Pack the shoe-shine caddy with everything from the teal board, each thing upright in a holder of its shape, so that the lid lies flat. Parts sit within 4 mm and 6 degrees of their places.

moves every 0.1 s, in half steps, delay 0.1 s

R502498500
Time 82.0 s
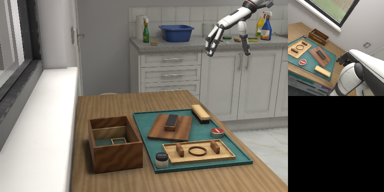C518 R594563596500600501400500495136t521485675i530648677m506649678r482650673l460647646e719478563

B504499500
B514497500
B527495500
B540493500
B550491501
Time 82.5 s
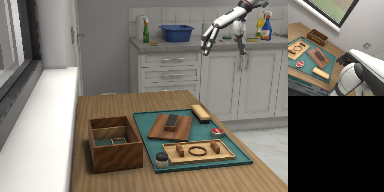C518 R586563597500600501400500495136t521484675i530648677m506649678r482650673l460647646e714478564

B557489501
B560489500
B559489500
B555490501
B547491501
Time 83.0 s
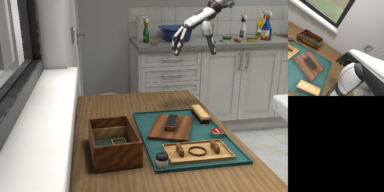C518 R554563601501600501400501495136t521484675i530648677m506649678r482650673l460647646e683478568

B538493500
B527495500
B513497500
hold
hold
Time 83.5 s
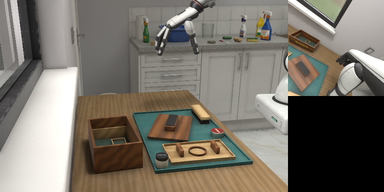C518 R539563603501600501400501494136t521484675i530648677m506649678r482650673l460647646e665478570

hold
hold
hold
hold
Rt500497499i500504498m500501499
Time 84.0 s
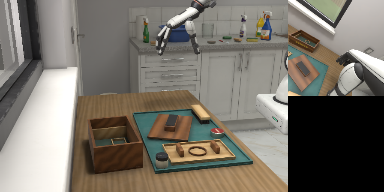C518 R540563603500600501400500494136t521484675i530649677m506649678r482650673l460647646e665478570

Rt500487495i500518491m500509495r500505498l500501499
Rt500476487i500528482m500518488r500513492l499509494
Rt504470479i500528475m500527479r500522484l497522483
Rt499478481i500516483m500526478r500529476l497526478
Rt498488488i500508489m500514486r500520483l497522477
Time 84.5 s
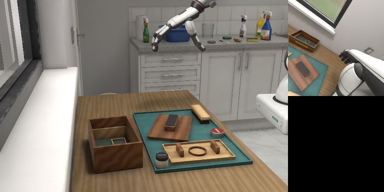C518 R540563603500600501400500494136t524454658i530679655m506674660r482669660l458663635e665478570

Rt495496494i500504495m500507492r500508491
Rt500498497r500504495
Rt501501500i500499501m500499501r500498502l500499502
R502506496500506500500t502507505i500493508m500492509r500492509l503492509
R507516495502512500500t501510510i500488512m500489512r500487512l503488512
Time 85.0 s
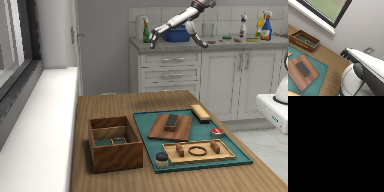C518 R540563603500600501400500495136t521448650i530683649m505683650r482683647l457675622e665478570

R513528493504520500500t500512512i500488512m500488512r500487512l502490510
R517540491504528498500t500510508i500488510m500489509r500494505l501498503
R519544490504532498500t500504503i500495505m500494505r500496504l500499502
R519546490504534500500i500496504m500497503
R519546490504532500500i500498501m500499501r500498501
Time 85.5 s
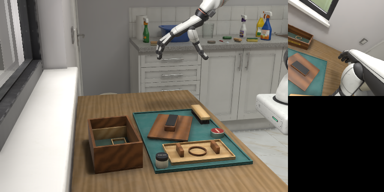C518 R544572601501600503402501519136t522463663i530668665m506667666r482668661l460664633e670478569

R517546487504532498500t500501500i500498501
R517546487506532499500t500502500
R517546489506532499500t500504501
R519548490504534496500t500501501i500499501m500499501
R519552490504536496500t501501501i500501500m500499500
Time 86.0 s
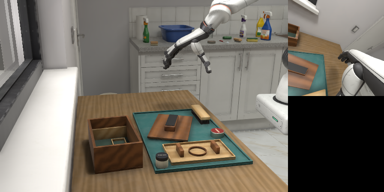C518 R549584599503600506413500549136t521466664i530666666m506667667r482667661l460663634e672479570

R517550489504534496500t500501501i500500499
R519550490504534496500i500500499
R519548490504534496500m500501500
R519550490502534496500
R517550491502534496500
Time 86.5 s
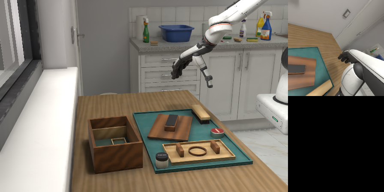C518 R555598596507599508433499575136t521467665i530665665m506666667r482667661l460663634e664478572

R517550491502534496500
R519548490502534496500
R519550490503534494500
R517548491503534494500
R517546491500532496500
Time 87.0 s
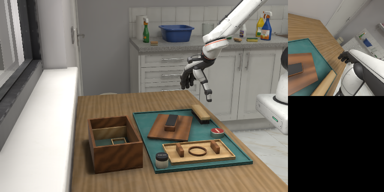C518 R560611594513599507461499592136t521467665i530665665m506666667r482667661l460663634e648479571

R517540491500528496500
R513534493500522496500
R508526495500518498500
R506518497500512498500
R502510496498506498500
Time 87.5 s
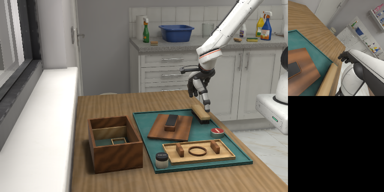C518 R564620592516599504484499599136t521467665i530665665m506666667r482667661l460663634e635482568

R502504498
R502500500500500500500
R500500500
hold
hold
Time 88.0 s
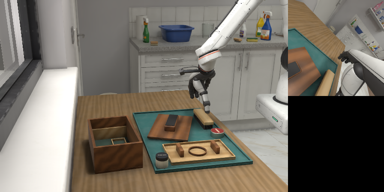C518 R564621592517599503485499599136t521467665i530665665m506666667r482667661l460663634e633482568

hold
hold
R502496478
R502494456
R503494444
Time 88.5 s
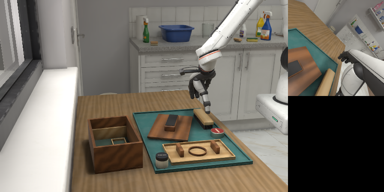C518 R564621589517599503485499599136t521467665i530665665m506666667r482667661l460663634e633482567

R503496444500500498500
R502496456
R500498472
R501498484
R501500494
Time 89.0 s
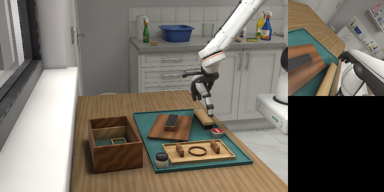C518 R565620578517598504485498599136t521467665i530665665m506666667r482667661l460663634e633483564

hold
hold
hold
hold
hold
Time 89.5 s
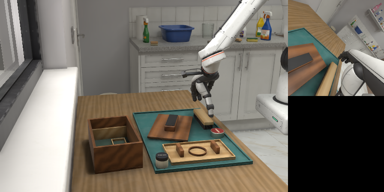C518 R565620578517598504485499599136t521467665i530665665m506666667r482667661l460663634e633483564

R498518500500498500500t500502501i500501499r500498502l500498502
R496536500t500505502i500499500m500498500
R498546500t500502501i500499501m500497502
R498542500500500500500t500502501i500501500m500499501
R500536500t501508503i500497501m500498501
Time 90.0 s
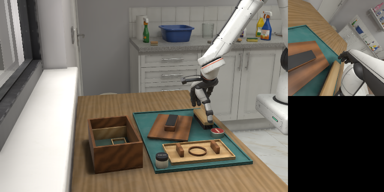C518 R565627578518598504484499599136t521471666i530665666m506664668r482665663l460661636e628484562

R500526500t500499500i500499501m500499501
R500512500500500500500t500499500m500499500
Rt500504501i500498501m500498500
Rt500498499i500501500m500501500
Ri500500501
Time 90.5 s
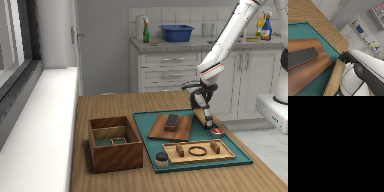C518 R565632578518598504484499599136t521475668i530663667m506662668r482665663l460661636e624487561

Rt500496499i500500501m500499501r500497502l500496503
Rt500506504i500493505m500493505r500491506l500491507
Rt500511507i500488508m500488508r500488508l500489508
Ri500488508m500490507r500495503l500495503
Rt501498499i500499500m500498501r500495503l500496503
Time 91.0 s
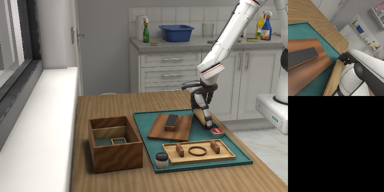C518 R565632578518598504484499599136t520475671i530660672m506656675r482655670l460651643e624487561

Rt501507500i500489503m500499498r500496502l500498501
R502502498t500511501i500488503m500500498
R500482498t500511503i500486505m500494502r500497501l500499501
R496454496498498500500t499511504i500488505m500492503r500495500l500497502
R491424491498490500500t499511504i500487506r500496500
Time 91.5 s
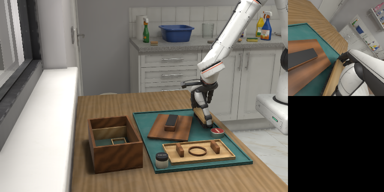C518 R565629578518598504484499599136t522477670i530658673m506654675r482649673l460647646e625486561

R485406487498482500500t499513503i500486505
R476410478500472500500i500483506m500492502
R468432473500464498500t498513503i499481507m500491502
R464456471498462498500t498513503m500490502
R464470471498462500500t498514503i499480507
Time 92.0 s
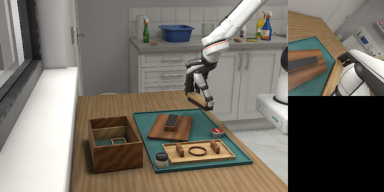C518 R559608573516598507461500592136t522478672i530660672m506655676r482646672l460645647e641480565

R464480471498462502500t498516503i499481507
R466488471496464502500t498516503i499480507m500489502
R466494473496464500500
R466498473496462500500t498513502i500480507
R466500473496462502500t498512502m501489502
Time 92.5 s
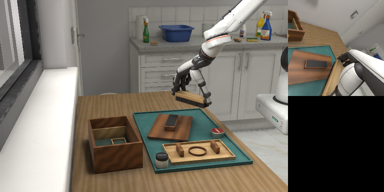C518 R549604565514598511431502573136t522480673i530661672m506656676r482646672l460645647e645479566

R466500473496462502500t497511502i500481507
R464500473496464502500
R464502473496464502500
R466502471496464500500t498510502
R466500473496464500500
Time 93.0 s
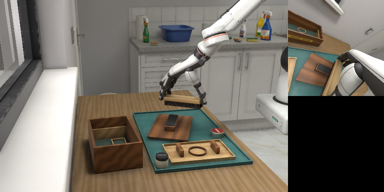C518 R540604558511599512410504543136t521479672i531661672m507656676r482646672l460645647e645479567

R464500473496462502500
R466500473496462502500t498509501i499482506
R466500473496464500500m500490501
R466500473496464500500
R464500473496462500500t499514503i499482506m499490501
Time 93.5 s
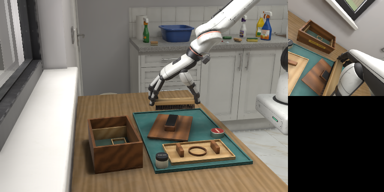C518 R530604550508599513401506509136t521478672i531659673m507655676r482646672l460645647e642480567

R464500473496464500500t499519504i498480507m499489502
R466500473498464500500t499521504i499479507m500488502
R468500473498464502500t499520504
R468500473496466502500t499517503i499478507
R468500475496468500500t499515503i499479507m500488502
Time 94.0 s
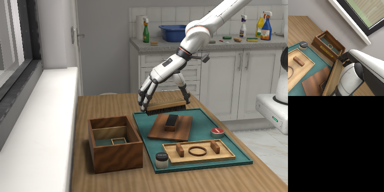C518 R521604543504599515404507473136t521480672i531660672m506656676r482646672l460645647e635482566

R468500475498466500500
R468500473498464502500t498514503
R468502473496464502500i499480507
R466502473498464502500m500489502
R466500473498464502500t498513502i499481507
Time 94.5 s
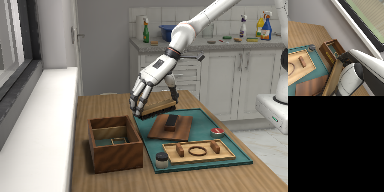C518 R512604536499599515418507443136t521479672i530660672m506656676r482646672l460645647e626485566

R466500471498464502500t498512502
R466500471496464502500t498510502i499481507
R468502471496462502500
R468502473496462504500m500490502
R466502473496464504500t498510501
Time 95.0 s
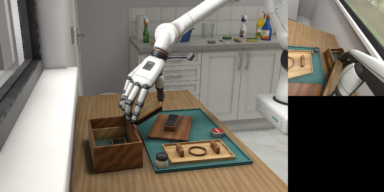C518 R503604529492599513444506418136t521479672i530660672m506656676r482646672l460645647e614491565

R466500475498464504500t498509501i499482506
R468500473498462504500t498508501
R468500473496462502500t499512502i499481506
R466500473496464502500t499516504i499480507m500490501
R466502475496464502500t499518504i499480507m500489501
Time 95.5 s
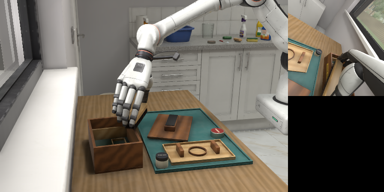C518 R493605521486599507477503403136t521478671i530658673m506655677r482646672l460645647e601501564

R468502475496464502500t499519504i499479507
R468500475498464502500
R468500475498464502500t498516503i499479507
R472500477498468502500t498514503m501489502
R477502482498476500500i499479507
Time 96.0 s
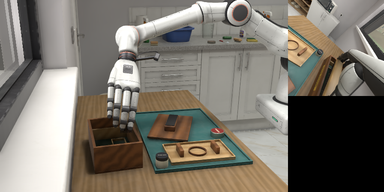C518 R484605514483599499512501401136t521479672i530660672m506656676r482646672l460645647e587518561

R483500484500482500500t498513503
R489500489500488500500t498513502
R495498493500492500500t498513502i499481506m500490501
Rt498511502i499482506m500491501
Rt498511502m500490502
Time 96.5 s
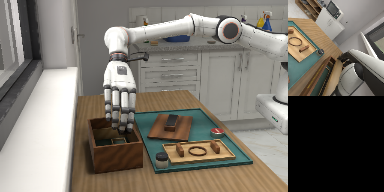C518 R480605511484599497526501403136t521479672i530659672m506656676r482646672l460645647e579534559

Rt498513503i499480507m500489502
Rt498514503i499479507
hold
Ri499480507
Rt499513502
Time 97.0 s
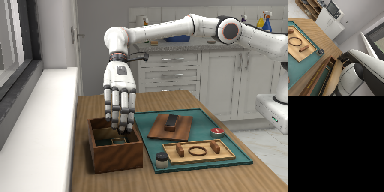C518 R480605511484599497525501403136t521479672i530659672m506656676r482646672l460645647e579534559

Rt499512502i499480507
Rt499510502i499480507m500490502
hold
Rt498510502
hold
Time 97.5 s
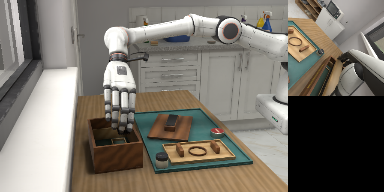C518 R480605511484599497525501403136t522479672i530660672m506656676r482646672l460645647e579534559

hold
hold
R501516506498500502500t498509501
R501536512496500502500
R499558512
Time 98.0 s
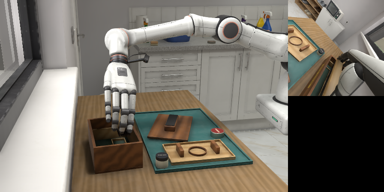C518 R480608512483599496525500403136t521478672i530659673m506655676r482646672l460645647e579534560

R500570504t498514503i499479507
R502570498t498517504i499478507m501490501
R502554498
R502538500i499479507
R502526500t499516503
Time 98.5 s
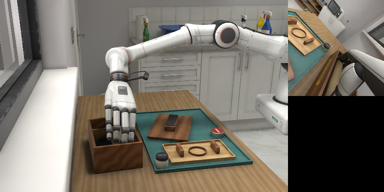C518 R480625513484599495525499403136t521478672i531659673m506655676r482646672l460645647e577539560

R502512500
R500502498t499513502i498479507
Rt499511502
Ri499480507m500490502
Ri499479507
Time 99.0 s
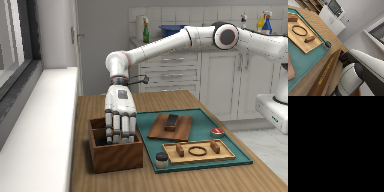C518 R480627513483599495525499403136t522479672i530660672m506655676r482646672l460645647e577540560

Rt498512502
hold
R502498500
hold
hold
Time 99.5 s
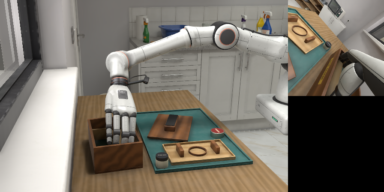C518 R480627513483598495525499403136t522479672i530660672m506655676r482646672l460645647e577540560

R500506500
R500512500
R502518500
R502514500
R502510500
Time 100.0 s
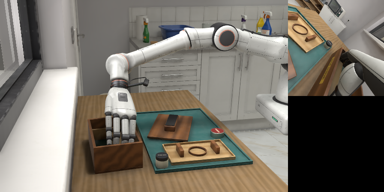C518 R480630513483598495525499403136t522479672i530660672m506655676r482646672l460645647e576541560

hold
hold
hold
hold
hold
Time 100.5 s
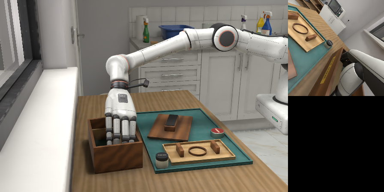C518 R480631513483598495525499403136t521479672i530660672m506656676r482646672l460645647e576542560

hold
R502504500t499506501i499489504m500495501
Rt501500500i500499500m500500501
R502502500t500499499i500501499m500501499r500501500l500501500
R502496500t500499499i500501499m500501499r500502500l500502499
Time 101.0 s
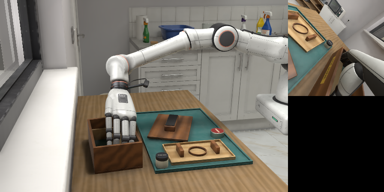C518 R480631513483598495525499403136t521478672i530661671m506657676r482646672l460645647e576542560

R502476498t500498499i500502499m500502498r500503500
R500452498t500498498i500503498m500503498r500503500l500503498
R500426500t498494496i500505496m500506495r500510495l501506496
R502412500t500496498i500501498m500504496r500510494l501507495
R502416500i500498500m500502498r500510494
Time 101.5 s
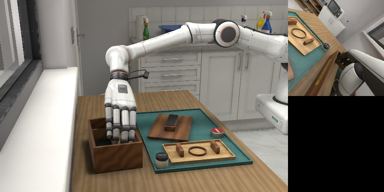C518 R480619513483598495525499403136t520472668i530665668m506662671r482655670l461648645e577538560

R502432498t501500500i500497501m500499499
R502452500i500498501m500499500l499505497
R502468500
R502484500i500499500l499505496
Ri500499500l499506495
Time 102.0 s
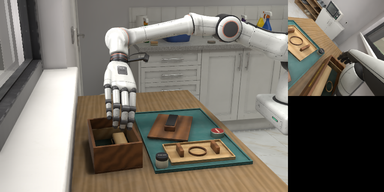C518 R480605513483598495525499403136t521472668i530662669m506662670r482662665l461653642e579533561

Rl499505496
Rl499505497
Rl499505497 B499501500
Rl499504497 B499506500
B498516500
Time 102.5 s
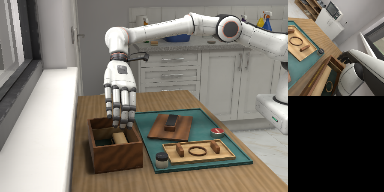C518 R480605513483598495525499403136t521472668i530661669m506662670r482662665l461657639e579533561

B497528500
R503498494502500500500 B496540500
B495549500
B494556500
B493560500
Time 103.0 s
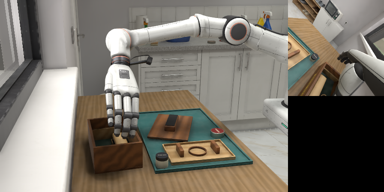C518 R483605493483599495525500403136t522472668i530661669m506662670r482662665l461657639e582533544

B493563500
B493565499
B493563499
B494559500
B495553500
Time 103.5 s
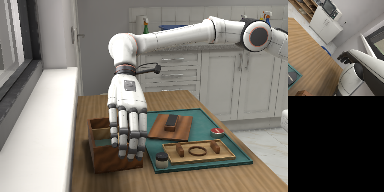C518 R489605459483599496525500403136t522472668i530661669m506662670r482662665l461657639e588533510

B496547500
B496537500
B497526500
B499514500
hold
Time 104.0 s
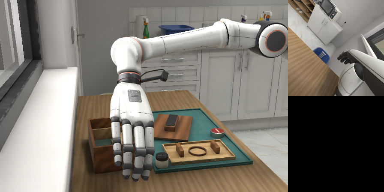C518 R493604439483599496525500403136t522472668i530661669m506662670r482662665l461657639e592533487

hold
hold
R500502498
hold
hold
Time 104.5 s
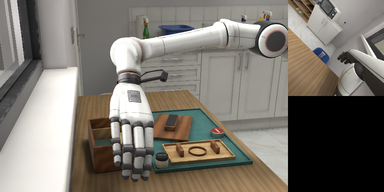C518 R493605439483598495525500403136t522472668i530661669m506662670r482662665l461657639e592533486

hold
Ri500500501
Rt500502502i501497503m500498501r500491502l500501499
Rt500506505i502490506m501494504r500453502l501476511
Rt500512507i503492505m502490506r502406468l507426506
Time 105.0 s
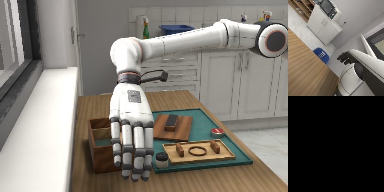C518 R493605439483598495525500403136t521473669i531659671m506661671r482654667l461655640e592533486

Rt500512506i503491505m503490506r503414433l509405467
Rt500506503r506456439l507436438
Rl505478449
Rt500499500i500499500l501499477
Rr500500492l501500492
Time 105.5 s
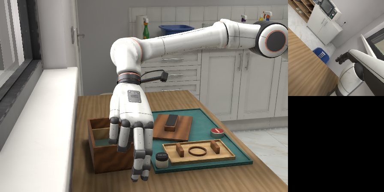C518 R493605439483598495525500403136t521484675i534648677m509649678r486556601l469554591e592533486

Rr500502494l500501496
Rr500501496
Rr500500499
hold
hold
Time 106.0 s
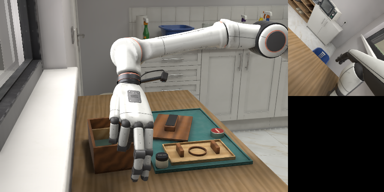C518 R493605439483598495525500403136t521484675i534648677m509649678r486557595l469555585e592533486

Rl501500500
hold
hold
hold
hold
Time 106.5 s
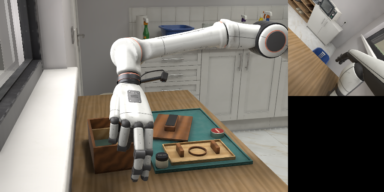C518 R493605439483598495525500403136t521484675i534648677m509649678r486557594l470555585e592533486

R502500504500508498500t500506501i500495501m500498500
R505500510500516498500t500512501i500489501m500492500
R509498517500526498500t500516501i500485501m500488500
R510498521500534496500t500513500i500488500m500488500
R512500523501536494500t500513500i500488500m500488500
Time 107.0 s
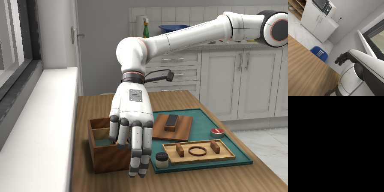C518 R494605442485599498510500401116t522499677i534634678m509639678r486557594l470555585e595526487

R512502525501536494500t500514500i500488500m500488500
R512502525500538496500t500515500i500488500m500488500
R512500525500538496500t500512500i500488500m500488500
R512500523500536496500t500510500i500488500m500488500
R512502525498536496500t500508500i500495500m500488500
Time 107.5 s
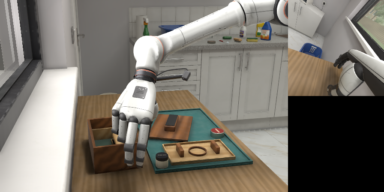C518 R498605449490600502475500403075t522520677i534614678m509619678r486557594l470555585e604511490

R512502525498536496500t500501500i500495500m500489500
R512502525498536496500t500501500i500496500m500495500
R512502525498536496500i500498500m500499500r500500499
R512502525498536496500t500511499i499495499m500496499r500500497l500500497
R512502525498536496500t500499500i500499500m500499500r500500499l500500499
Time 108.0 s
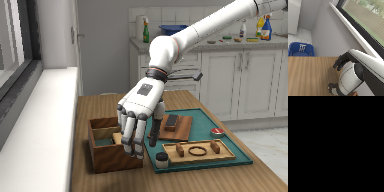C518 R501605457495600502443499418060t522525677i534607678m509608678r486557594l470555585e612502492

R512502525498536496500t500505499i500496499m500496499r500500499l500500499
R512502525498536496500t500497500i500502500m500501500r500500501l500500502
R512502525498536498500r500500501
R512504525498536498500m500502501
R512504525496536498500
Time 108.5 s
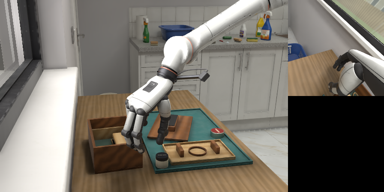C518 R505606464499600499418499443057t521528676i533606678m509606677r486557594l469555585e620495494

R512504527496538498500
R512502527498538498500
R512502525498536496500
R512502525496536498500
R512504527496536498500
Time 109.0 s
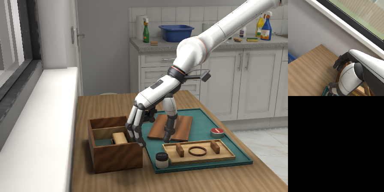C518 R509606472501600494403499475058t522527676i533606678m509607678r486557594l469556585e627491494

R514504527498536498500
R512504525498534500500
R512504523498532500500
R512504523498530500500
R510502523498530500500
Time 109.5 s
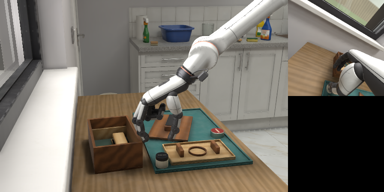C518 R512607479498599489400499508058t521527676i533606678m509607678r486557594l469556585e632488494

R510504523498532498500
R512504523500532498500
R510502523500530500500
R508502519500528502500
R507504515500522500500
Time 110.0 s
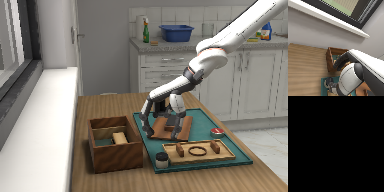C518 R515607485494599486407499537058t522527676i533606678m509607678r486557594l469556585e636486494

R503502510500516500500
R501502506500510500500
hold
hold
hold
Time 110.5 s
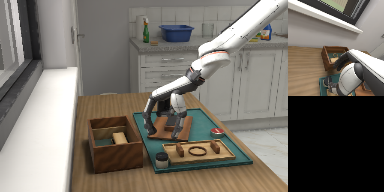C518 R516608487492599486411499546058t522527676i533606678m509607678r486557594l469556585e637486494

hold
hold
hold
hold
hold
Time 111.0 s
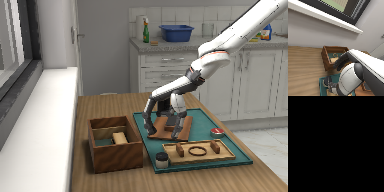C518 R516608487492599486411499546058t522527676i533606678m509607678r486557594l469556585e636486494

hold
R496502498
hold
hold
R498502498
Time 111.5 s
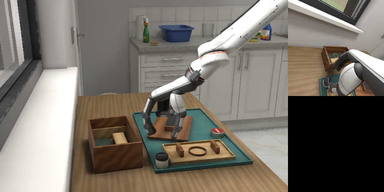C518 R516608487492599486411499546058t522527676i533606678m509607678r486557594l469556585e636486494

hold
Rt500501501m500498500
R500514496t500501500m500499499l501500500
R501530492502500500500t500507499i500497500m500496499r500500498l501500498
R501546490t500501500i500498500m500499500r499500500l501500500
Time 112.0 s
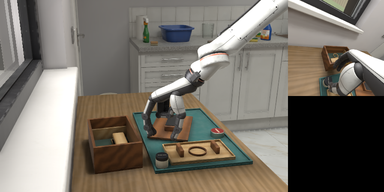C518 R516610487492599486411499546056t522528676i533606678m509605677r486557594l470556585e636486493

R499550492t500503500i500499500m500499500l500500499
R498552496t500498501r500500501l500500501
R498548498i500499500
R500546498
R500544498502500500500
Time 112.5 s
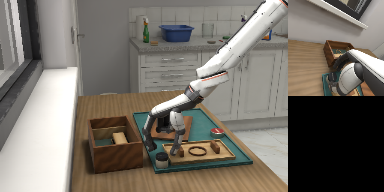C518 R516623486492599487411499546053t521530677i533604678m509603677r486557594l470556585e628490492

R498538498
R498528498
R498514498
hold
hold
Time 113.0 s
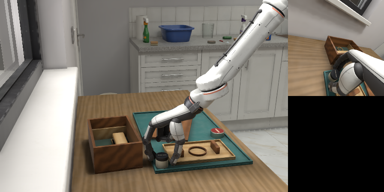C518 R516630486492599487411499546053t521529677i533603678m509603677r486557594l470556585e623493491

Rt500502500i500501501
Rt500508500i500495501m500494501
Rt500512499i500489500m500489500
Rt500505499i500488499m500489500
Rt500504500i500494500m500495500
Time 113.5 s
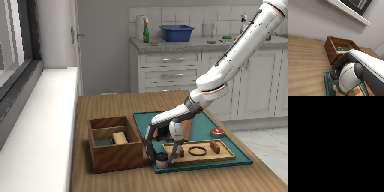C518 R516630486492599487411499546037t522538677i533596678m509596678r486557594l470556585e623493491

Rt500508498i500498499m500498499r500500499l500500499
Rt502521495i499494498m500494497r500501496l501500496
Rt503531490i498487496m499488494r500500496
Ri498486496m499486494r500500496l501501496
R500484498t503529491i498484496m499485495r500500496l501501496
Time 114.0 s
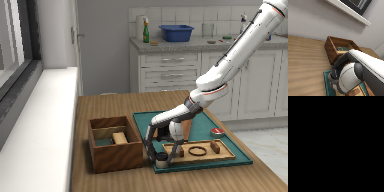C518 R516630486492599487411499546033t522540676i533595678m509594677r486557590l470556581e623493491

R500462498m500485495r500500496
R494432499500502500500r500501496l500501497
R488408503500504498500t502528492i498485496m500486495r500501496l500501497
R467408511500512498500t502526492i498486496m499487495r500501496l500501497
R440422521500520500500r499501497l500501497
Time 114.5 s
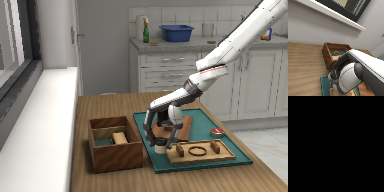C518 R514614487492599488413499549033t521540676i534594678m509594678r486558583l470558575e630489492

R419448529500528498500t502524493i498487496m500488495r499501497
R405466536500534500500r499502498l500501498
R400486538500536500500m500488496
R396494539500536502500
R402500538502534502500r500502499
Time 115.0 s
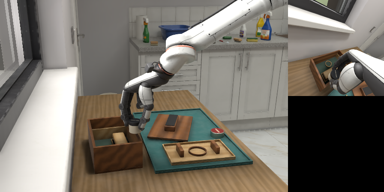C518 R491603497490599489430500572033t521540676i534594678m509594678r486560580l469559572e620496492

R409502536502534502500
R417504533502530502500
R427506530504526502500
R444506521504520502500
R463506513502512504500
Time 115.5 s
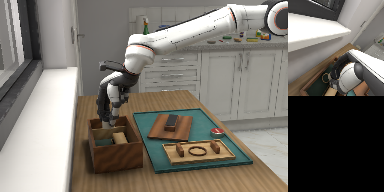C518 R468603506487599493453500588033t521540676i534594678m509594678r486561579l469559572e599518491

R477504506502508504500
R490502501
hold
hold
hold
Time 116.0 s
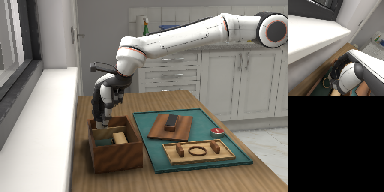C518 R464604508486599495457499590033t521540676i534594678m509594678r486561579l469559572e594527491

hold
hold
hold
R502518504498500498500
R503540506
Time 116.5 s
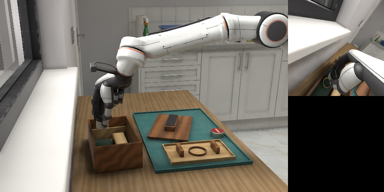C518 R464604508485599495457499590033t521540676i534594678m509594678r486561579l469559572e594527491

R501562506
R500568500500500500500
R500568498
R500556498
R500540498
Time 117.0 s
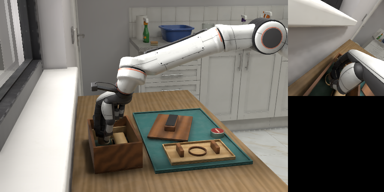C518 R465621509487599494457500590033t521540676i534594678m509594678r486561579l469559572e592532491

R500524498
R500512498
hold
Rt503524494i498488497
hold
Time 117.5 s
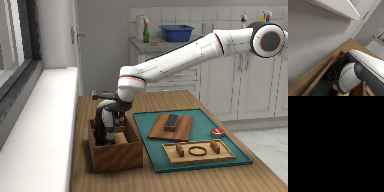C518 R465626509487599494457500590033t521540676i534594678m509594678r486561579l469559572e591534491

hold
Rt503523494m500489496
Rt502522494
Rt502521494i499489497
Rm499490496
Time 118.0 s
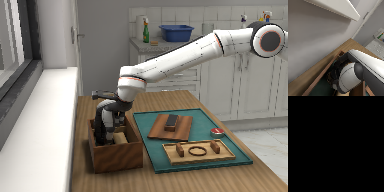C518 R465626509487599494457500590033t522539677i533594678m509594678r486561579l469559572e591534491

Rt502520494
hold
Rt502521494
Rt502523494i498488497m500489496
R500498500t502524493
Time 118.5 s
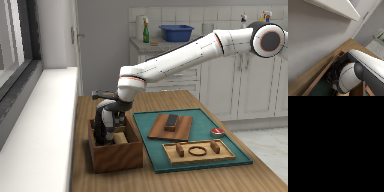C518 R465626509487599494457500590033t522539676i534594678m508594677r486561579l469559572e591534491

hold
hold
hold
R500506498
R500514498
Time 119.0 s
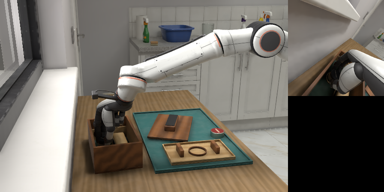C518 R465626509487599494457500590033t522539676i534594678m509594678r486561579l469559572e591534491

R500518498502500500500
R500516498
R500512498
R500504498
hold
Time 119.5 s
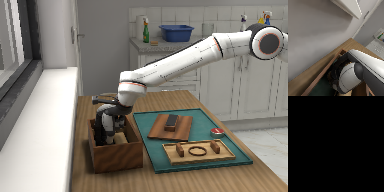C518 R465630509486599495457499590033t522539676i534594678m509594677r486561579l469559572e590536491

hold
hold
hold
hold
R500504498t501512497i499494498m500494498
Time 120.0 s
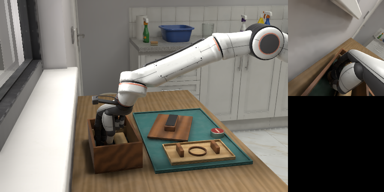C518 R465630509486599495457499590033t522539676i534594678m509594677r486561579l469559572e590536491

Rt500499500i500499500m500499500
R500502498i500501500m500501500
R500498498t500499500i500502500m500502500
R500482498t500499500i500502500m500502500
R500462498t500498500i500503500m500503500
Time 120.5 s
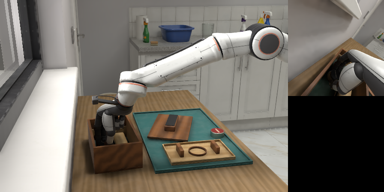C518 R465629509487599495457499590038t522537677i534596678m509596678r486561579l469559572e590536491

R500438498t500493500i500506500m500506500r500498505l501498505
R500428498t500494500m500506500l500498505
R500430498r500497509l501498508
R500444498r500499506
R500462498r500500505l501499506
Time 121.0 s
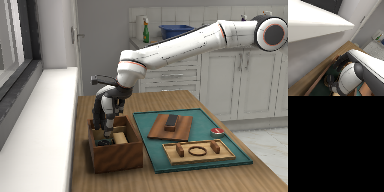C518 R465613509486599495457499590051t522530676i534602678m509602678r486558588l469556580e593529491

R500476498r500500503
R500486498r500500503
Rr500499502
Rr500499502
Rl500500501
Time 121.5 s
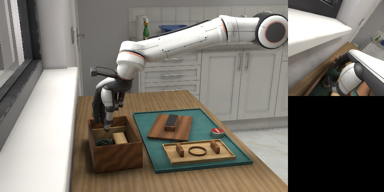C518 R465608509487599495457499590051t522530676i534602678m509603678r486558593l470556584e594528491

R502498498500498500500t500503500i500497500m500498500
R514488499500494500500t500508500i500491500m500492500
R528478500500490500500t500503500i500497500m500497500l501500500
R548480500498482500500t500508499i499496499m500497499r500500498l501500498
R564492502498476498500t499501500i500497500m500498500r499500500l501500500
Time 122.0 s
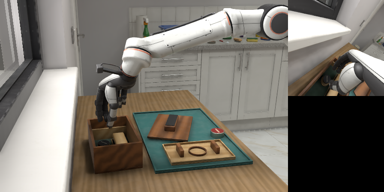C518 R469605509487599494452499588040t522535676i534597678m509598678r486557594l470556585e597521492

R576498503498472498500t499503500i500496500m500496500r500500501
R584504501496470498500t500502501i500496501m500496501r500500501l500500501
R590508502494468499500t500503500i500498500m500496500
R592514504492466497500t501507499i500496499m500497499r500500499l500500499
R592516504490464495500t501518495i499491497m500492497r500500496l501500496
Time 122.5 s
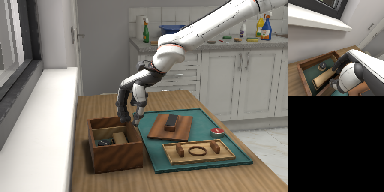C518 R491606509490599487429502570030t522541677i533591678m509592678r486557594l470556585e615499497

R592516504490464495500t499500500i500499500m501500500r500501500l501500500
R584516503492468495500i501504501r500500502l500500502
R574516502494472495500m500503502l500500502
R564516502496474496500t500497501
R562514501496474496500
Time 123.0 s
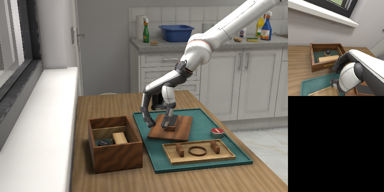C518 R515610510498598480411507546027t521542676i534591678m509591678r486557594l470556585e631488502

R562514499496474496500
R560514497496476496500
R564516498498474496500
R570516498502472498500
R574516498504470500500
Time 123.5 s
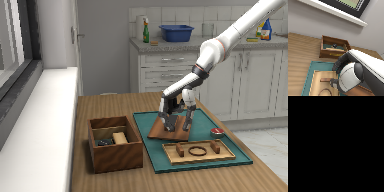C518 R533614510505598479403510523028t521542677i534591678m509591678r486557594l470556585e641484504

R573516496508472503500
R570516498510472505500
R569514496511474507500
R566514498511474509500
R560514497509476507500
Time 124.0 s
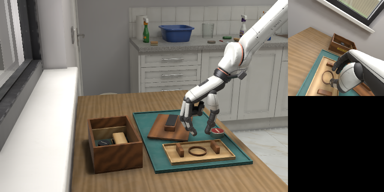C518 R553617511503599490400503499028t521542677i534591678m509591678r486557594l470556585e653480503

R552514499506480505500
R540512497502484500500
R528510498502488500500
R514508497500492498500
hold
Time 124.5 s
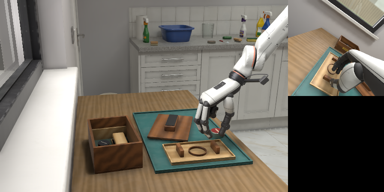C518 R565620511500600495401499483028t521542677i534591678m509591678r486557594l470556585e660479502

R498502500
hold
hold
hold
hold
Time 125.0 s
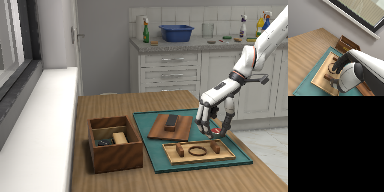C518 R565620511501600494402500483028t521542677i534591678m509591678r486557594l470556585e660479502

hold
hold
R498502498
hold
hold
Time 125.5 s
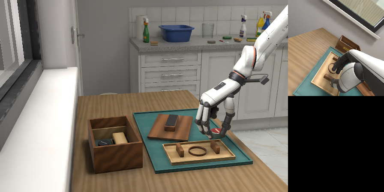C518 R565620511502600494402500483028t521542677i534591678m509591678r486557594l470556585e660479502

R496520498t500502500i500499500m500499500
R496540496502498500500t501503500i499500500
R498550496t501507499i499497500m500497499r500500498l500500498
R498546498500500502500t500501500i500499500m500499500r500500499l501500500
R498538500t500505499i500497499m500497499r500500499l500500499
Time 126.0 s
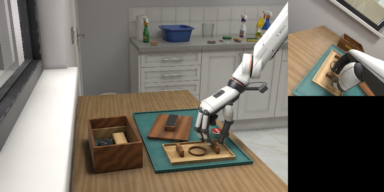C518 R565628510502600494402501481021t522547676i533589678m509589678r486557593l470556584e653480504

R498528500t500497500i500499500m500500501r500500501l500500501
hold
R498504498m500501501
R500504498m500502501
hold
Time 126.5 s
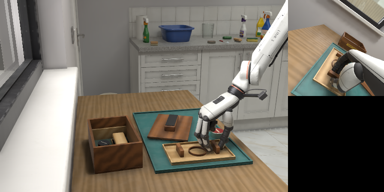C518 R565633510501600494402500482022t521544676i533588678m509587677r486557594l469555585e647482507

Rt500501500i500498500m500499500
Rt500504500i500496500m500496500
Ri500496500
Ri500495500m500496500
Rt500504500i500495500m500496501
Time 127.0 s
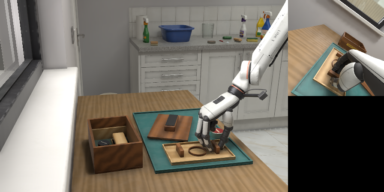C518 R565633511501600494402500482017t522546676i533584678m509583677r486557594l469555585e648482507

Rt500504500i500495500
Rt500504500i500495500m500496500
Rt500506498i500498499m500498499
Rt501518494i498493496m499493496r500501497l501501497
Rt503529489i497487494m499488494r500500496l501501496
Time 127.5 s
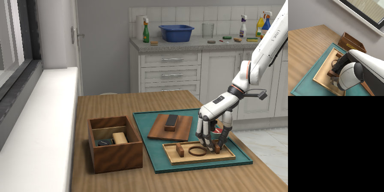C518 R565633510501600494402499482010t522549677i534580678m509580678r486557594l469556584e648482507

R500500498t503530488i497485494m499486493r500500496
R498480498r500500496l501501496
R498456496r500500496
R494436495498502498500t503529489i497484494r500501496l500501497
R492426495496502496500r500501496l500501497
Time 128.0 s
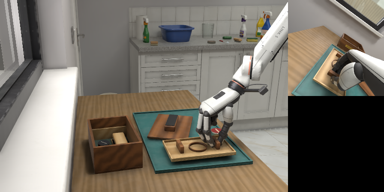C518 R565626510501600494402500482008t522551676i534580678m509580677r486557587l470557578e652481505

R484424497496506496500
R472428496496512496500r499501496l500501497
R460434493497516494500
R453444492497520494500r499501497l500501497
R447456489496524496500
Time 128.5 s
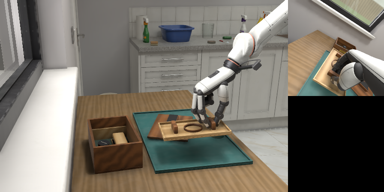C518 R559607509504599491400504492008t522551676i534580678m509580677r486559581l469559574e665478500

R445466489496528498500r500502499
R445476487498528498500
R447484487500526500500
R447490487500526502500
R447492489500526502500
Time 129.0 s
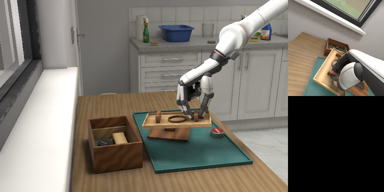C518 R544600507504599487402506517008t522551676i534580678m509580677r486560580l469560572e661479500

R447496487502526502500
R449500488502526502500
R447502487502526502500
R443504489504528502500
R437504486504530502500
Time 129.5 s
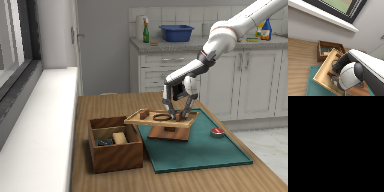C518 R530599504500599487409505540008t522551676i534580678m509580677r486560580l469560572e651481499

R433504484504534502500
R425504483506536505500
R423506483508538505500
R425506483506538503500
R423506481506538501500
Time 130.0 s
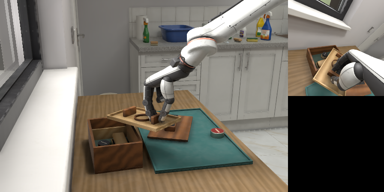C518 R510600501495600492427501568008t522551676i534580678m509580677r486560580l469560572e634487495

R423506483506536501500
R423506481506536501500
R425506483506536501500
R429506482504534500500
R435506484504532502500
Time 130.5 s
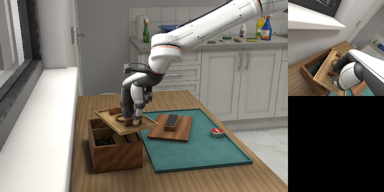C518 R489601497493600499454498589008t522551676i534580678m509580677r486560580l469560572e612503487

R443504487502526502500
R453504488502520502500
R466502493502514502500
R480500494500508502500
R490500497500504500500
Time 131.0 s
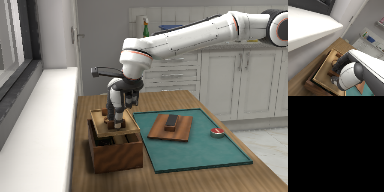C518 R477602495493600501474497596008t522551676i534580678m509580677r486560580l469560572e596525482

R496500498
hold
hold
hold
hold
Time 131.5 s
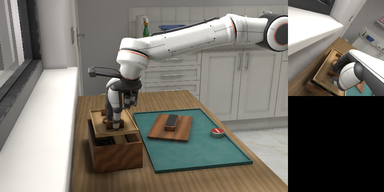C518 R476602495493600501475497597008t522551676i534580678m509580677r486560580l469560572e595528482

hold
hold
hold
R500498498
hold
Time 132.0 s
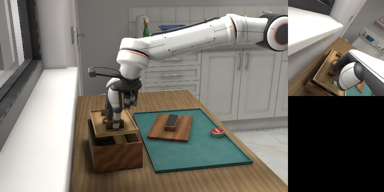C518 R476602495493600501475497597008t522551676i534580678m509580677r486560580l469560572e595528482

hold
R502514500502500502500
R502528502504500504500
R502530500
R500522498
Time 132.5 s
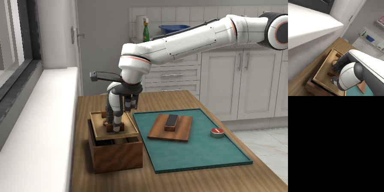C518 R476606495491600502475496597008t522551676i534580678m509580677r486560580l469560572e595527482

R500512498
hold
hold
hold
Ri496483493r499501499
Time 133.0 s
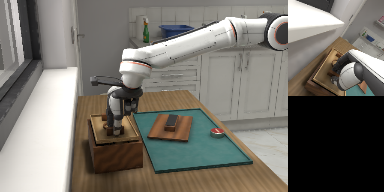C518 R477608495491600502475496597008t522551676i534580678m509580677r486560580l469560572e595527482

R500500498
hold
hold
R500506498500500500500
R500512498
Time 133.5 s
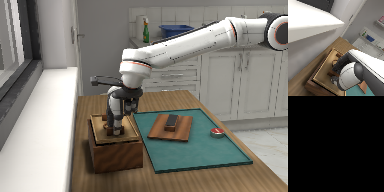C518 R476608495491600502475496597008t522551676i533580678m509580677r485561579l469560572e595527482

R500520498
R500526498
R500534498
R500536498
R500534498
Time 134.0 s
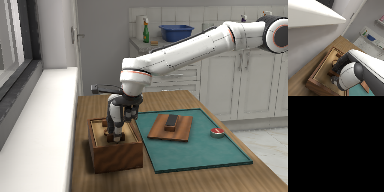C518 R477616495491600502475496597008t522551676i533580678m509580677r485561579l469560572e594529482

R500524498
R498512498
hold
hold
hold
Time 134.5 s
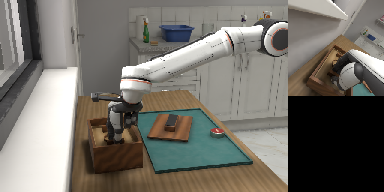C518 R476620495491600502475496597008t522551676i533580678m509580677r485561579l469560572e593531482

hold
hold
hold
R500502498498500500500t502515495i498491497m500493497
Rt500499500i500499500m500499500l500500501
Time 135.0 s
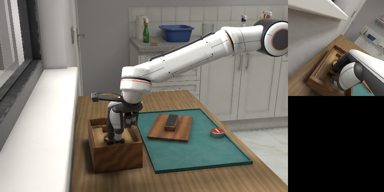C518 R476620495491600502475496597008t522551676i533580678m509580677r485561579l469560572e593531482

Ri500501500m500501500l500500501
R502498496t500499500i500502500m500502500l501500500
R504480498t500499500i500502500m500503500l501500500
R510458503t500498500i500503500m500503500
R533442515500502500500t500492500i500509500m500509500r500498505l501497503
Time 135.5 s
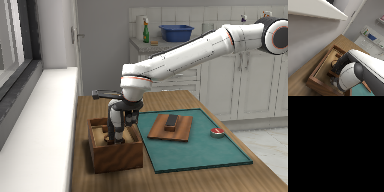C518 R477617496491600501475497597014t521547676i533583678m509583677r485561579l469560572e594530482

R560442527t500485500i500514500m500514501l500498504
R579454539500502498500t500483500i500517500m500517501r500498509l501498508
R589474542500502496500t500483500i500517500m500517500l501499505
R595492544501504494500t500489500i500514500m500513500r500500505
R594500546m500508500r500500503l501500502
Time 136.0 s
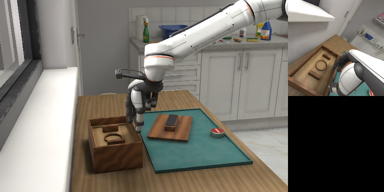C518 R496606505492600501476497597059t521526676i533606678m509606678r485558589l469556580e607508487

R592506546r500500503l501500502
R593510544500504496500l500500502
R593516544501504494500r500499502l500500502
R591518544
R592518546503504494500l501499502
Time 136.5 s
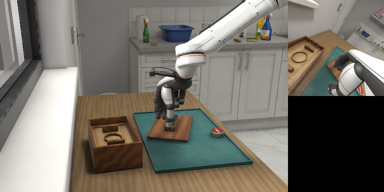C518 R522609518494600500478498598068t521522676i533611678m509611678r485557593l469556583e624493493

R591518544
R589518544500504496500
R592518546500504496500
R591518544501502494500
R589520544501502494500
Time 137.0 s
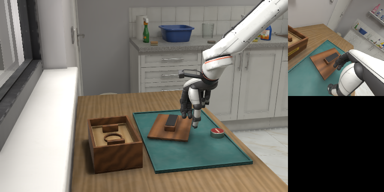C518 R548614530496600500481499598068t521522676i533611678m509611678r486557594l470555585e639485497

R587518544
R583516539502504496500
R567514532
R552512525
R538508519
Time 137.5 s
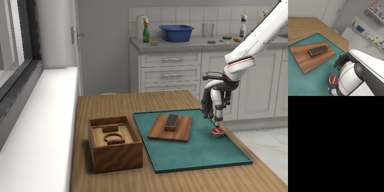C518 R569618541498600500482499598068t521522676i533611678m509611678r486557594l470555585e651480500

R525506512500502498500
R512504505
hold
hold
R498500498
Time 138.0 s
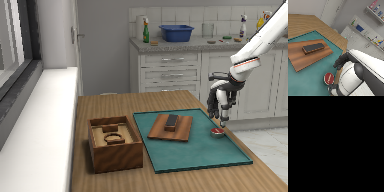C518 R575619544499600500483500599068t521522676i533611678m509611678r486557594l470555585e655480500

hold
hold
hold
R498520496500500498500t500501500i500499500m500499500
R499538494500498496500t500507500i500496500m500496500r500500498l500501498
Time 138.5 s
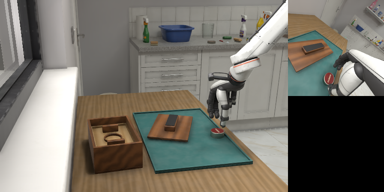C518 R575619544499600500483499599068t521522676i533611678m509611678r486557594l470555585e655480500

R496548496t500502500i500499500m500499500r501500500l501500500
R496546498t500508499i500496499m500496499r500500498l501500498
R498538498t500498500i501500500m500501500r500500501l500500501
R500526498m500501500l500500501
R498514498i500501501
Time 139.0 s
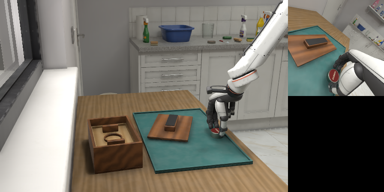C518 R575631543501600500482500598060t521527676i534608678m509608678r486557593l470555584e644483502

hold
R498500498
hold
Rt500503500i500496499m500498500
Rt500508500i500490499m500492500
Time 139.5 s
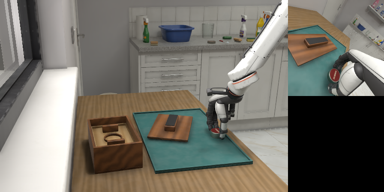C518 R575632543501600500482500598063t521524676i534608678m509609678r486557594l470555585e643483502

Rt500511500i500489500m500488500
Rt500504500i500496500m500495500
Rt500499500m500501500
Rt501511498i499494499m500496499r500500498l500500498
Rt502524495i498488498m500489497r500500496l501500496
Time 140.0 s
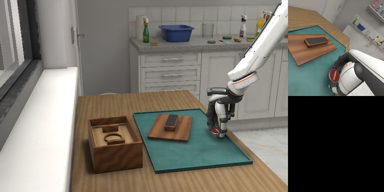C518 R575632543501600500482500598051t521529677i534601678m509602678r486557594l470555585e643483502

Rt503532491i498484496m499485495r500500496l501501496
R498496498t503531492r500500496l501501496
R496478498t503532492i498483496m499484495r500500496l501501496
R490458495500498500500t503531492m500485495r500501496
R471436489500490500500t503530492r500501496l500501497
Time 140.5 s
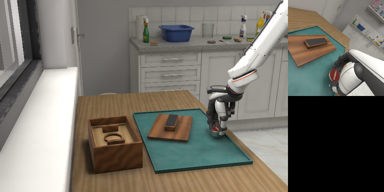C518 R574629543501600501482500598046t521532676i534599678m508600678r486557587l470557578e644483502

R449424482500484500500t503529493i498485497m500487496r500501496l500501497
R428428476500476500500t502528493r500501496l500501497
R416444473500472498500t502527493l500501497
R406460470500468498500t502526494i498486496m500488496r499502498l500501498
R400470467498466500500t503525494r499502498l500501499
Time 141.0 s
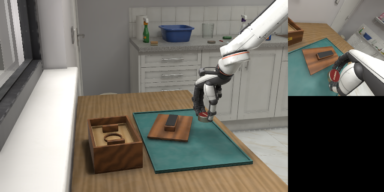C518 R558611538502600501463499593047t521532676i534599678m509600678r486558581l469558573e652480500

R399478465498466502500i498487497
R399484465500466502500r500502499
R397492465500466502500
R396496467498466502500
R396498467498466504500
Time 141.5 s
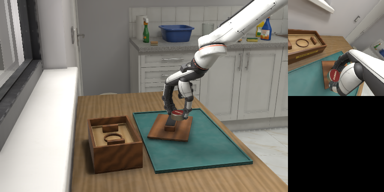C518 R530607529503600501436501576047t521532676i534600678m509600678r486561580l469559572e640484500

R396498467500466504500
R397498465500464504500
R396498467498464504500
R396498467498466504500
R396498467498466504500
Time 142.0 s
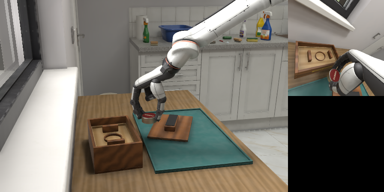C518 R502606520502600501414502551047t521532676i534600678m509600678r486561580l469559572e625492500

R402498469498468504500
R406498472498470504500
R420498475500474504500
R436500478500478504500
R455500484498484504500
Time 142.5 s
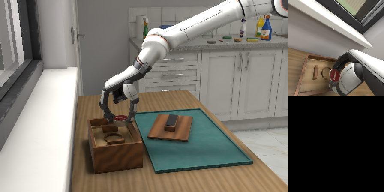C518 R478605512502600502403502525047t521532676i534600678m509600678r486561580l469559572e608506501

R471500491498490504500
R484500497
hold
hold
hold
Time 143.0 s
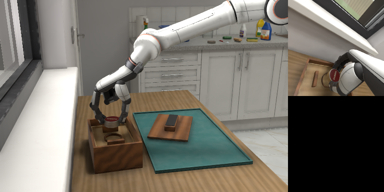C518 R472605511501600501402501519047t521532676i534600678m509600678r486561580l469559572e604511502

hold
hold
hold
R500516500
R502532502
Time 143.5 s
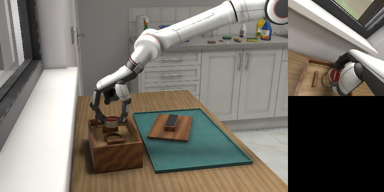C518 R472605511501600501402500519047t521532676i534600678m509600678r486561580l469559572e604511502

R502544500
R500540498
R500534498
R500522498
R500510498
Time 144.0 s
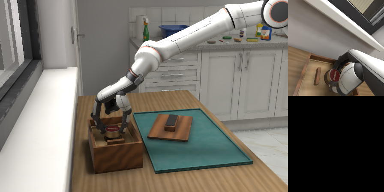C518 R472615511501600501402501519047t521532676i534600678m509600678r486561580l469559572e602514502

R500504498
hold
hold
hold
hold
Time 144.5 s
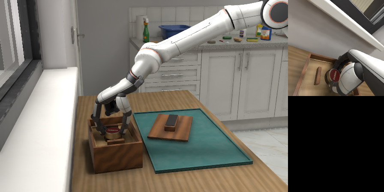C518 R473616511501600501402501519047t521532676i534600678m509600678r486561580l469559572e601514502

hold
R500506498
R502512496
R502516496
R500514498
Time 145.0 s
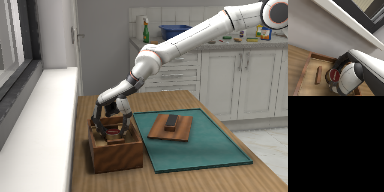C518 R473618511501600501402501519047t521532676i534600678m509600678r486561580l469559572e601515502

hold
R500506498
R500506498500500500500t501527494i499486497
hold
hold
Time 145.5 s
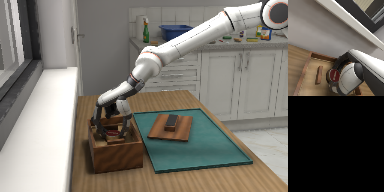C518 R473619511500600501402500519047t521531676i534599678m509599677r486561580l469559572e601515502

Rt502526494m500490498
hold
hold
Rt501513498i499494499m500495499
R500504498t500501500i499500500m500500499
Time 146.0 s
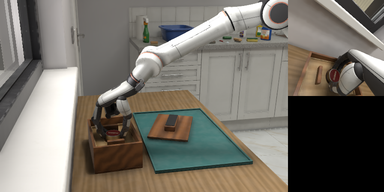C518 R473619511500600501402500519047t521531677i534599678m509599677r486561580l469559572e601515502

R500502498t500499500i500501500m500501500
R500498498t500499500i500502500m500502500
R502478500t500499500i500502500m500502500
R506454505t500498500i500503500m500503500
R524436520t500496500i500507500m500506501r500497504l501498503
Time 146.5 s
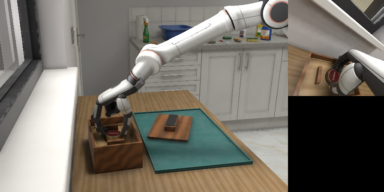C518 R473616511500600501402500519052t521528677i534601678m509602677r486561580l469559572e602514502

R547438540r500496505l501496505
R567456560t501499500r500498509l500499506
R578480569r500500506l500499504
R580502571500502498500i499500500r500500503
R580514573r500500503l501500502
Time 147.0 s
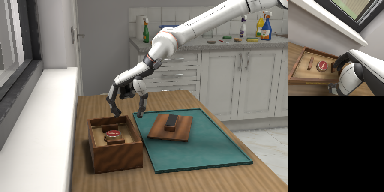C518 R489604525499600501402499519061t521525677i534608678m509607678r486558589l469556579e614501506

R580522571l500501504
R582524573r500500503l501500502
R580524571r500500503l500500502
R578524571500502498500r500499502l501499502
R576524569
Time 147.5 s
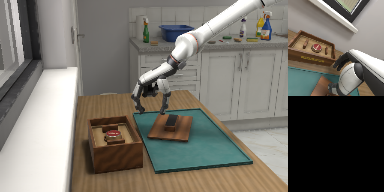C518 R511610545499600501402499520061t521525677i533608678m509607678r486558593l469556583e626493513

R572522567
R563520556
R550516545
R535514531
R522508520
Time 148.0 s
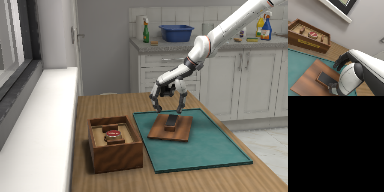C518 R528615561500600501402499521061t521525677i533608678m509607678r486557594l470555584e634490518

R511504507
R504502500
hold
hold
hold
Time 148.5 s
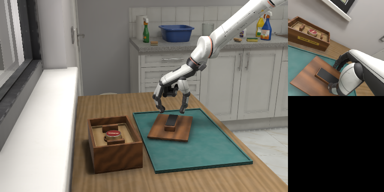C518 R530616563500600501402500521061t521525677i533608678m509607678r486557594l470555584e635489519

hold
hold
R498518496502502500500t500503500i500499500m500499500
R499538494t500507499i500496499m500497499r500500498l500500499
R501550494t500502500i500498500m500499500r499500500l500500501
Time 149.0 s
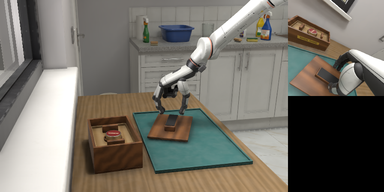C518 R530618562500600501402500521059t521527677i533607678m509607678r486557594l470555584e634490519

R500548498i500499500m500499500l500500501
R500538498r500500501
R498528498
R498512498
hold
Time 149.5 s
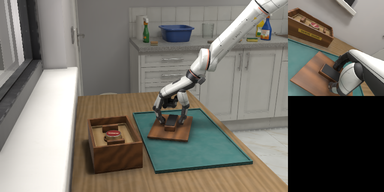C518 R530629562500600501402500521056t521528677i533605678m509605678r486557594l469555585e629494522

hold
hold
hold
hold
R498502498
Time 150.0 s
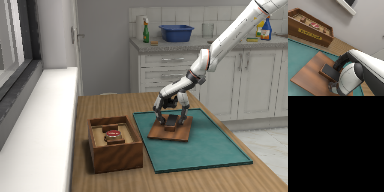C518 R530629562500600501402500521056t521528677i533605678m509605678r486557594l469555585e629494522

hold
R498500498
hold
hold
R498500498
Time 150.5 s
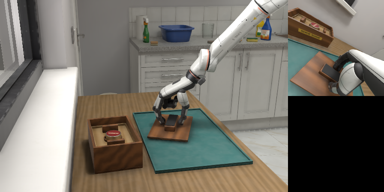C518 R530629562500600501402500521056t521528677i533605678m509605678r486557594l469555585e629494522

Rt500506500i500495500m500495500
Rt500512500i500489500m500489500
Ri500488500m500489500
Rt500507498i500498499m500498499r500500499l501500499
Rt501517495i499496498m499496497r500500496l501500496
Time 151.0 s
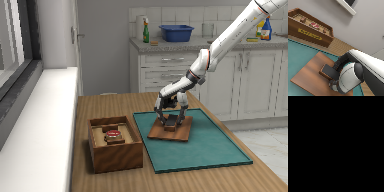C518 R530629562500600501402500521040t521535677i534597678m509597678r486557594l470555585e629494522

Rt502527492i499491497m499491496
R498488498t503527492i499487497m499488496r500500496l501501496
R498466498t503529491i498484496m500484495r500500496l501501496
R493440493r500500496
R487418489500496500500r500501496l500501497
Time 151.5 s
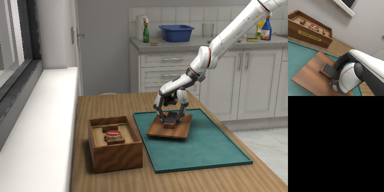C518 R530624562500600501402500521038t521538676i533597678m509597677r486557587l470556578e630493521

R476410480500492500500r500501496l500501497
R457412468500488500500
R440426455500484498500r499501497l500501497
R426446447500482498500
R417464441500480500500r499502498l500501498
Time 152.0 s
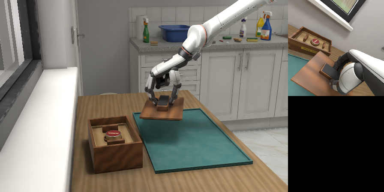C518 R519603554500600502401500511038t522538676i533597677m509597677r486558582l469558574e635489516

R413480436500476502500
R413490434500476502500t502530491r500502498l500501499
R413496436500478502500
R409498434500480502500
R411500434498480502500
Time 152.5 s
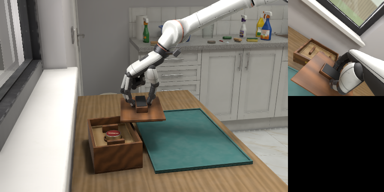C518 R496599537501600502400501491038t521538676i533597677m509597677r486560580l469560572e621497515

R413500434498482504500
R417500439500486504500
R423500441500490504500
R436502452500492504500
R449500463
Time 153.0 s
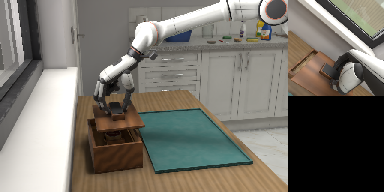C518 R474600521501600502403502477038t521538676i533597677m509597677r486560580l469560572e604513512

R464500473
R479498484498500502500
R491498491
hold
hold
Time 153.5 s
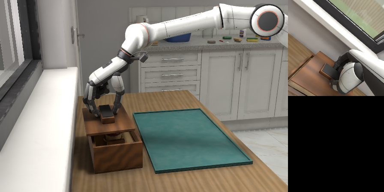C518 R467601517501600502403501476038t521538676i533597677m509597677r486560580l469560572e598521510

R500496500500500502500
hold
hold
R500498496
hold
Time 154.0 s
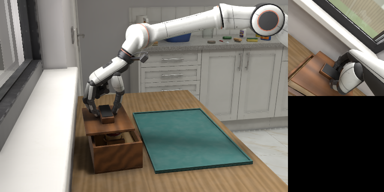C518 R467601517500600501403500476038t521538676i533597677m509597677r486560580l469560572e598521511

hold
hold
hold
hold
R502496498
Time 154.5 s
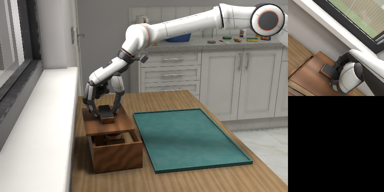C518 R467601517500600501403500476038t521538676i533597677m509597677r486560580l469560572e598521510

hold
R502496498
hold
hold
R509504491502500502500
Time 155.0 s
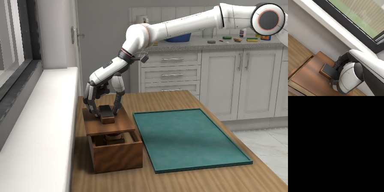C518 R467601517500600501403500476038t521538676i533597677m509597677r486560580l469560572e598521510

R518512483504498504500
R522516478503498506500
R520516478503500506500
R518512483
R513508489
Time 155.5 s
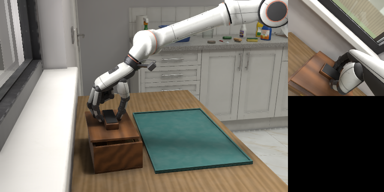C518 R471605512495600504403496475038t521538676i533597677m509597677r486560580l469560572e602514508

R513504491
R513502489
R507502493500498498500
R500506498499498494500
R496512500497500492500
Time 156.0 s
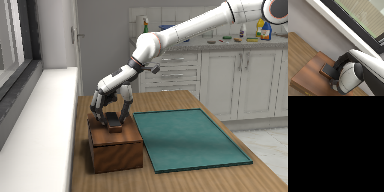C518 R473606511496600504403497474038t521538676i533597678m509597677r486560580l469560572e604511507

R496514502
R498512500498500496500
R500512500
hold
hold
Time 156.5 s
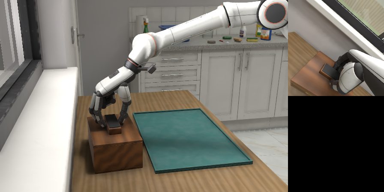C518 R473608511500600502403500475038t521538676i533597677m509597677r486560580l469560572e601515508

Rt502522494i499489497m499488496r500501500
R500506498t501508499i500496500m500496499
R500502498t500499500i500501500m500501500r500499500
R500498498t500499500i500501500r500499500
R502482498t500499500i500502500m500502500
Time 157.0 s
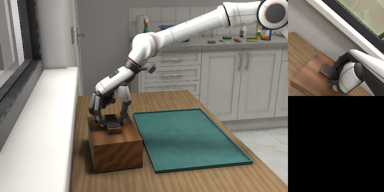C518 R473608511500600502403501475041t521536677i533598678m509599678r486560580l469560572e601515508

R502460500t500499500i500502500m500502500
R510432505t500493500i500506500m500505500r500500502l500499502
R523422510t500488500i500511500m500511500r500499503l500500504
R546430524t500488500i500511500m500510500r500498508l500499505
R565446536500500500500t500492500i500506500r500499506l501497508
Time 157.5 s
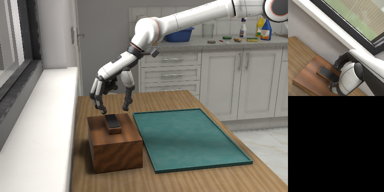C518 R476593513499600502403500475061t521526677i534609678m509608678r486559583l468559575e606510508

R571458540m500502500r500499504
R567462538r500500503l501500503
R555470533r500500503l501500502
R544476526r500500503
R531486517r500500503
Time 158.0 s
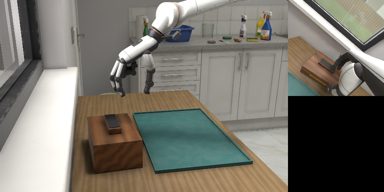C518 R493582523498600502403499475070t521521677i534612678m509612678r486558590l470556583e621496510

R521492510r500500503l500499501
R512496503
hold
hold
R498502498
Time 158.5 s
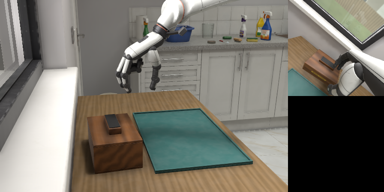C518 R497580526499600502403500475070t521521677i534612678m509612678r486557594l469555584e625493510

hold
hold
hold
hold
hold
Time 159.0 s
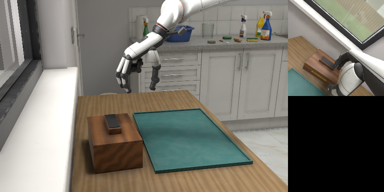C518 R497581526500600502403500475070t521521677i534612678m509612678r486557594l469555584e625493511

R498502498
hold
R498500498
hold
hold
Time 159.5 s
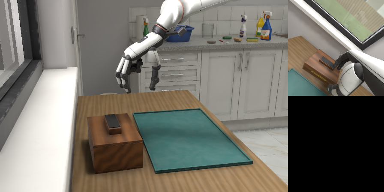C518 R497581526500600502403500475070t521521677i534612678m509612678r486557594l469555584e625493511

hold
hold
hold
hold
hold
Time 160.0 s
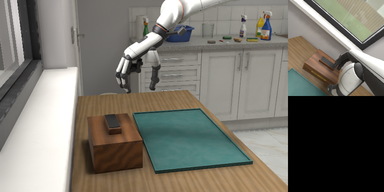C518 R497581526500600502403500475070t521521677i534612678m509612678r486557594l469555584e625493511

hold
hold
hold
hold
hold
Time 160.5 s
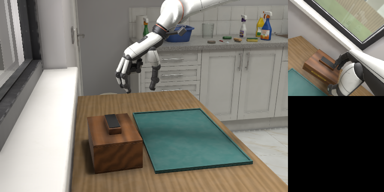C518 R497581526500600502403500475070t521521677i534612678m509612678r486557594l469555584e625493511

hold
hold
hold
hold
hold
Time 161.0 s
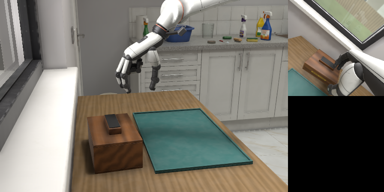C518 R497581526500600502403500475070t521521677i534612678m509612678r486557594l469555584e625493511

done
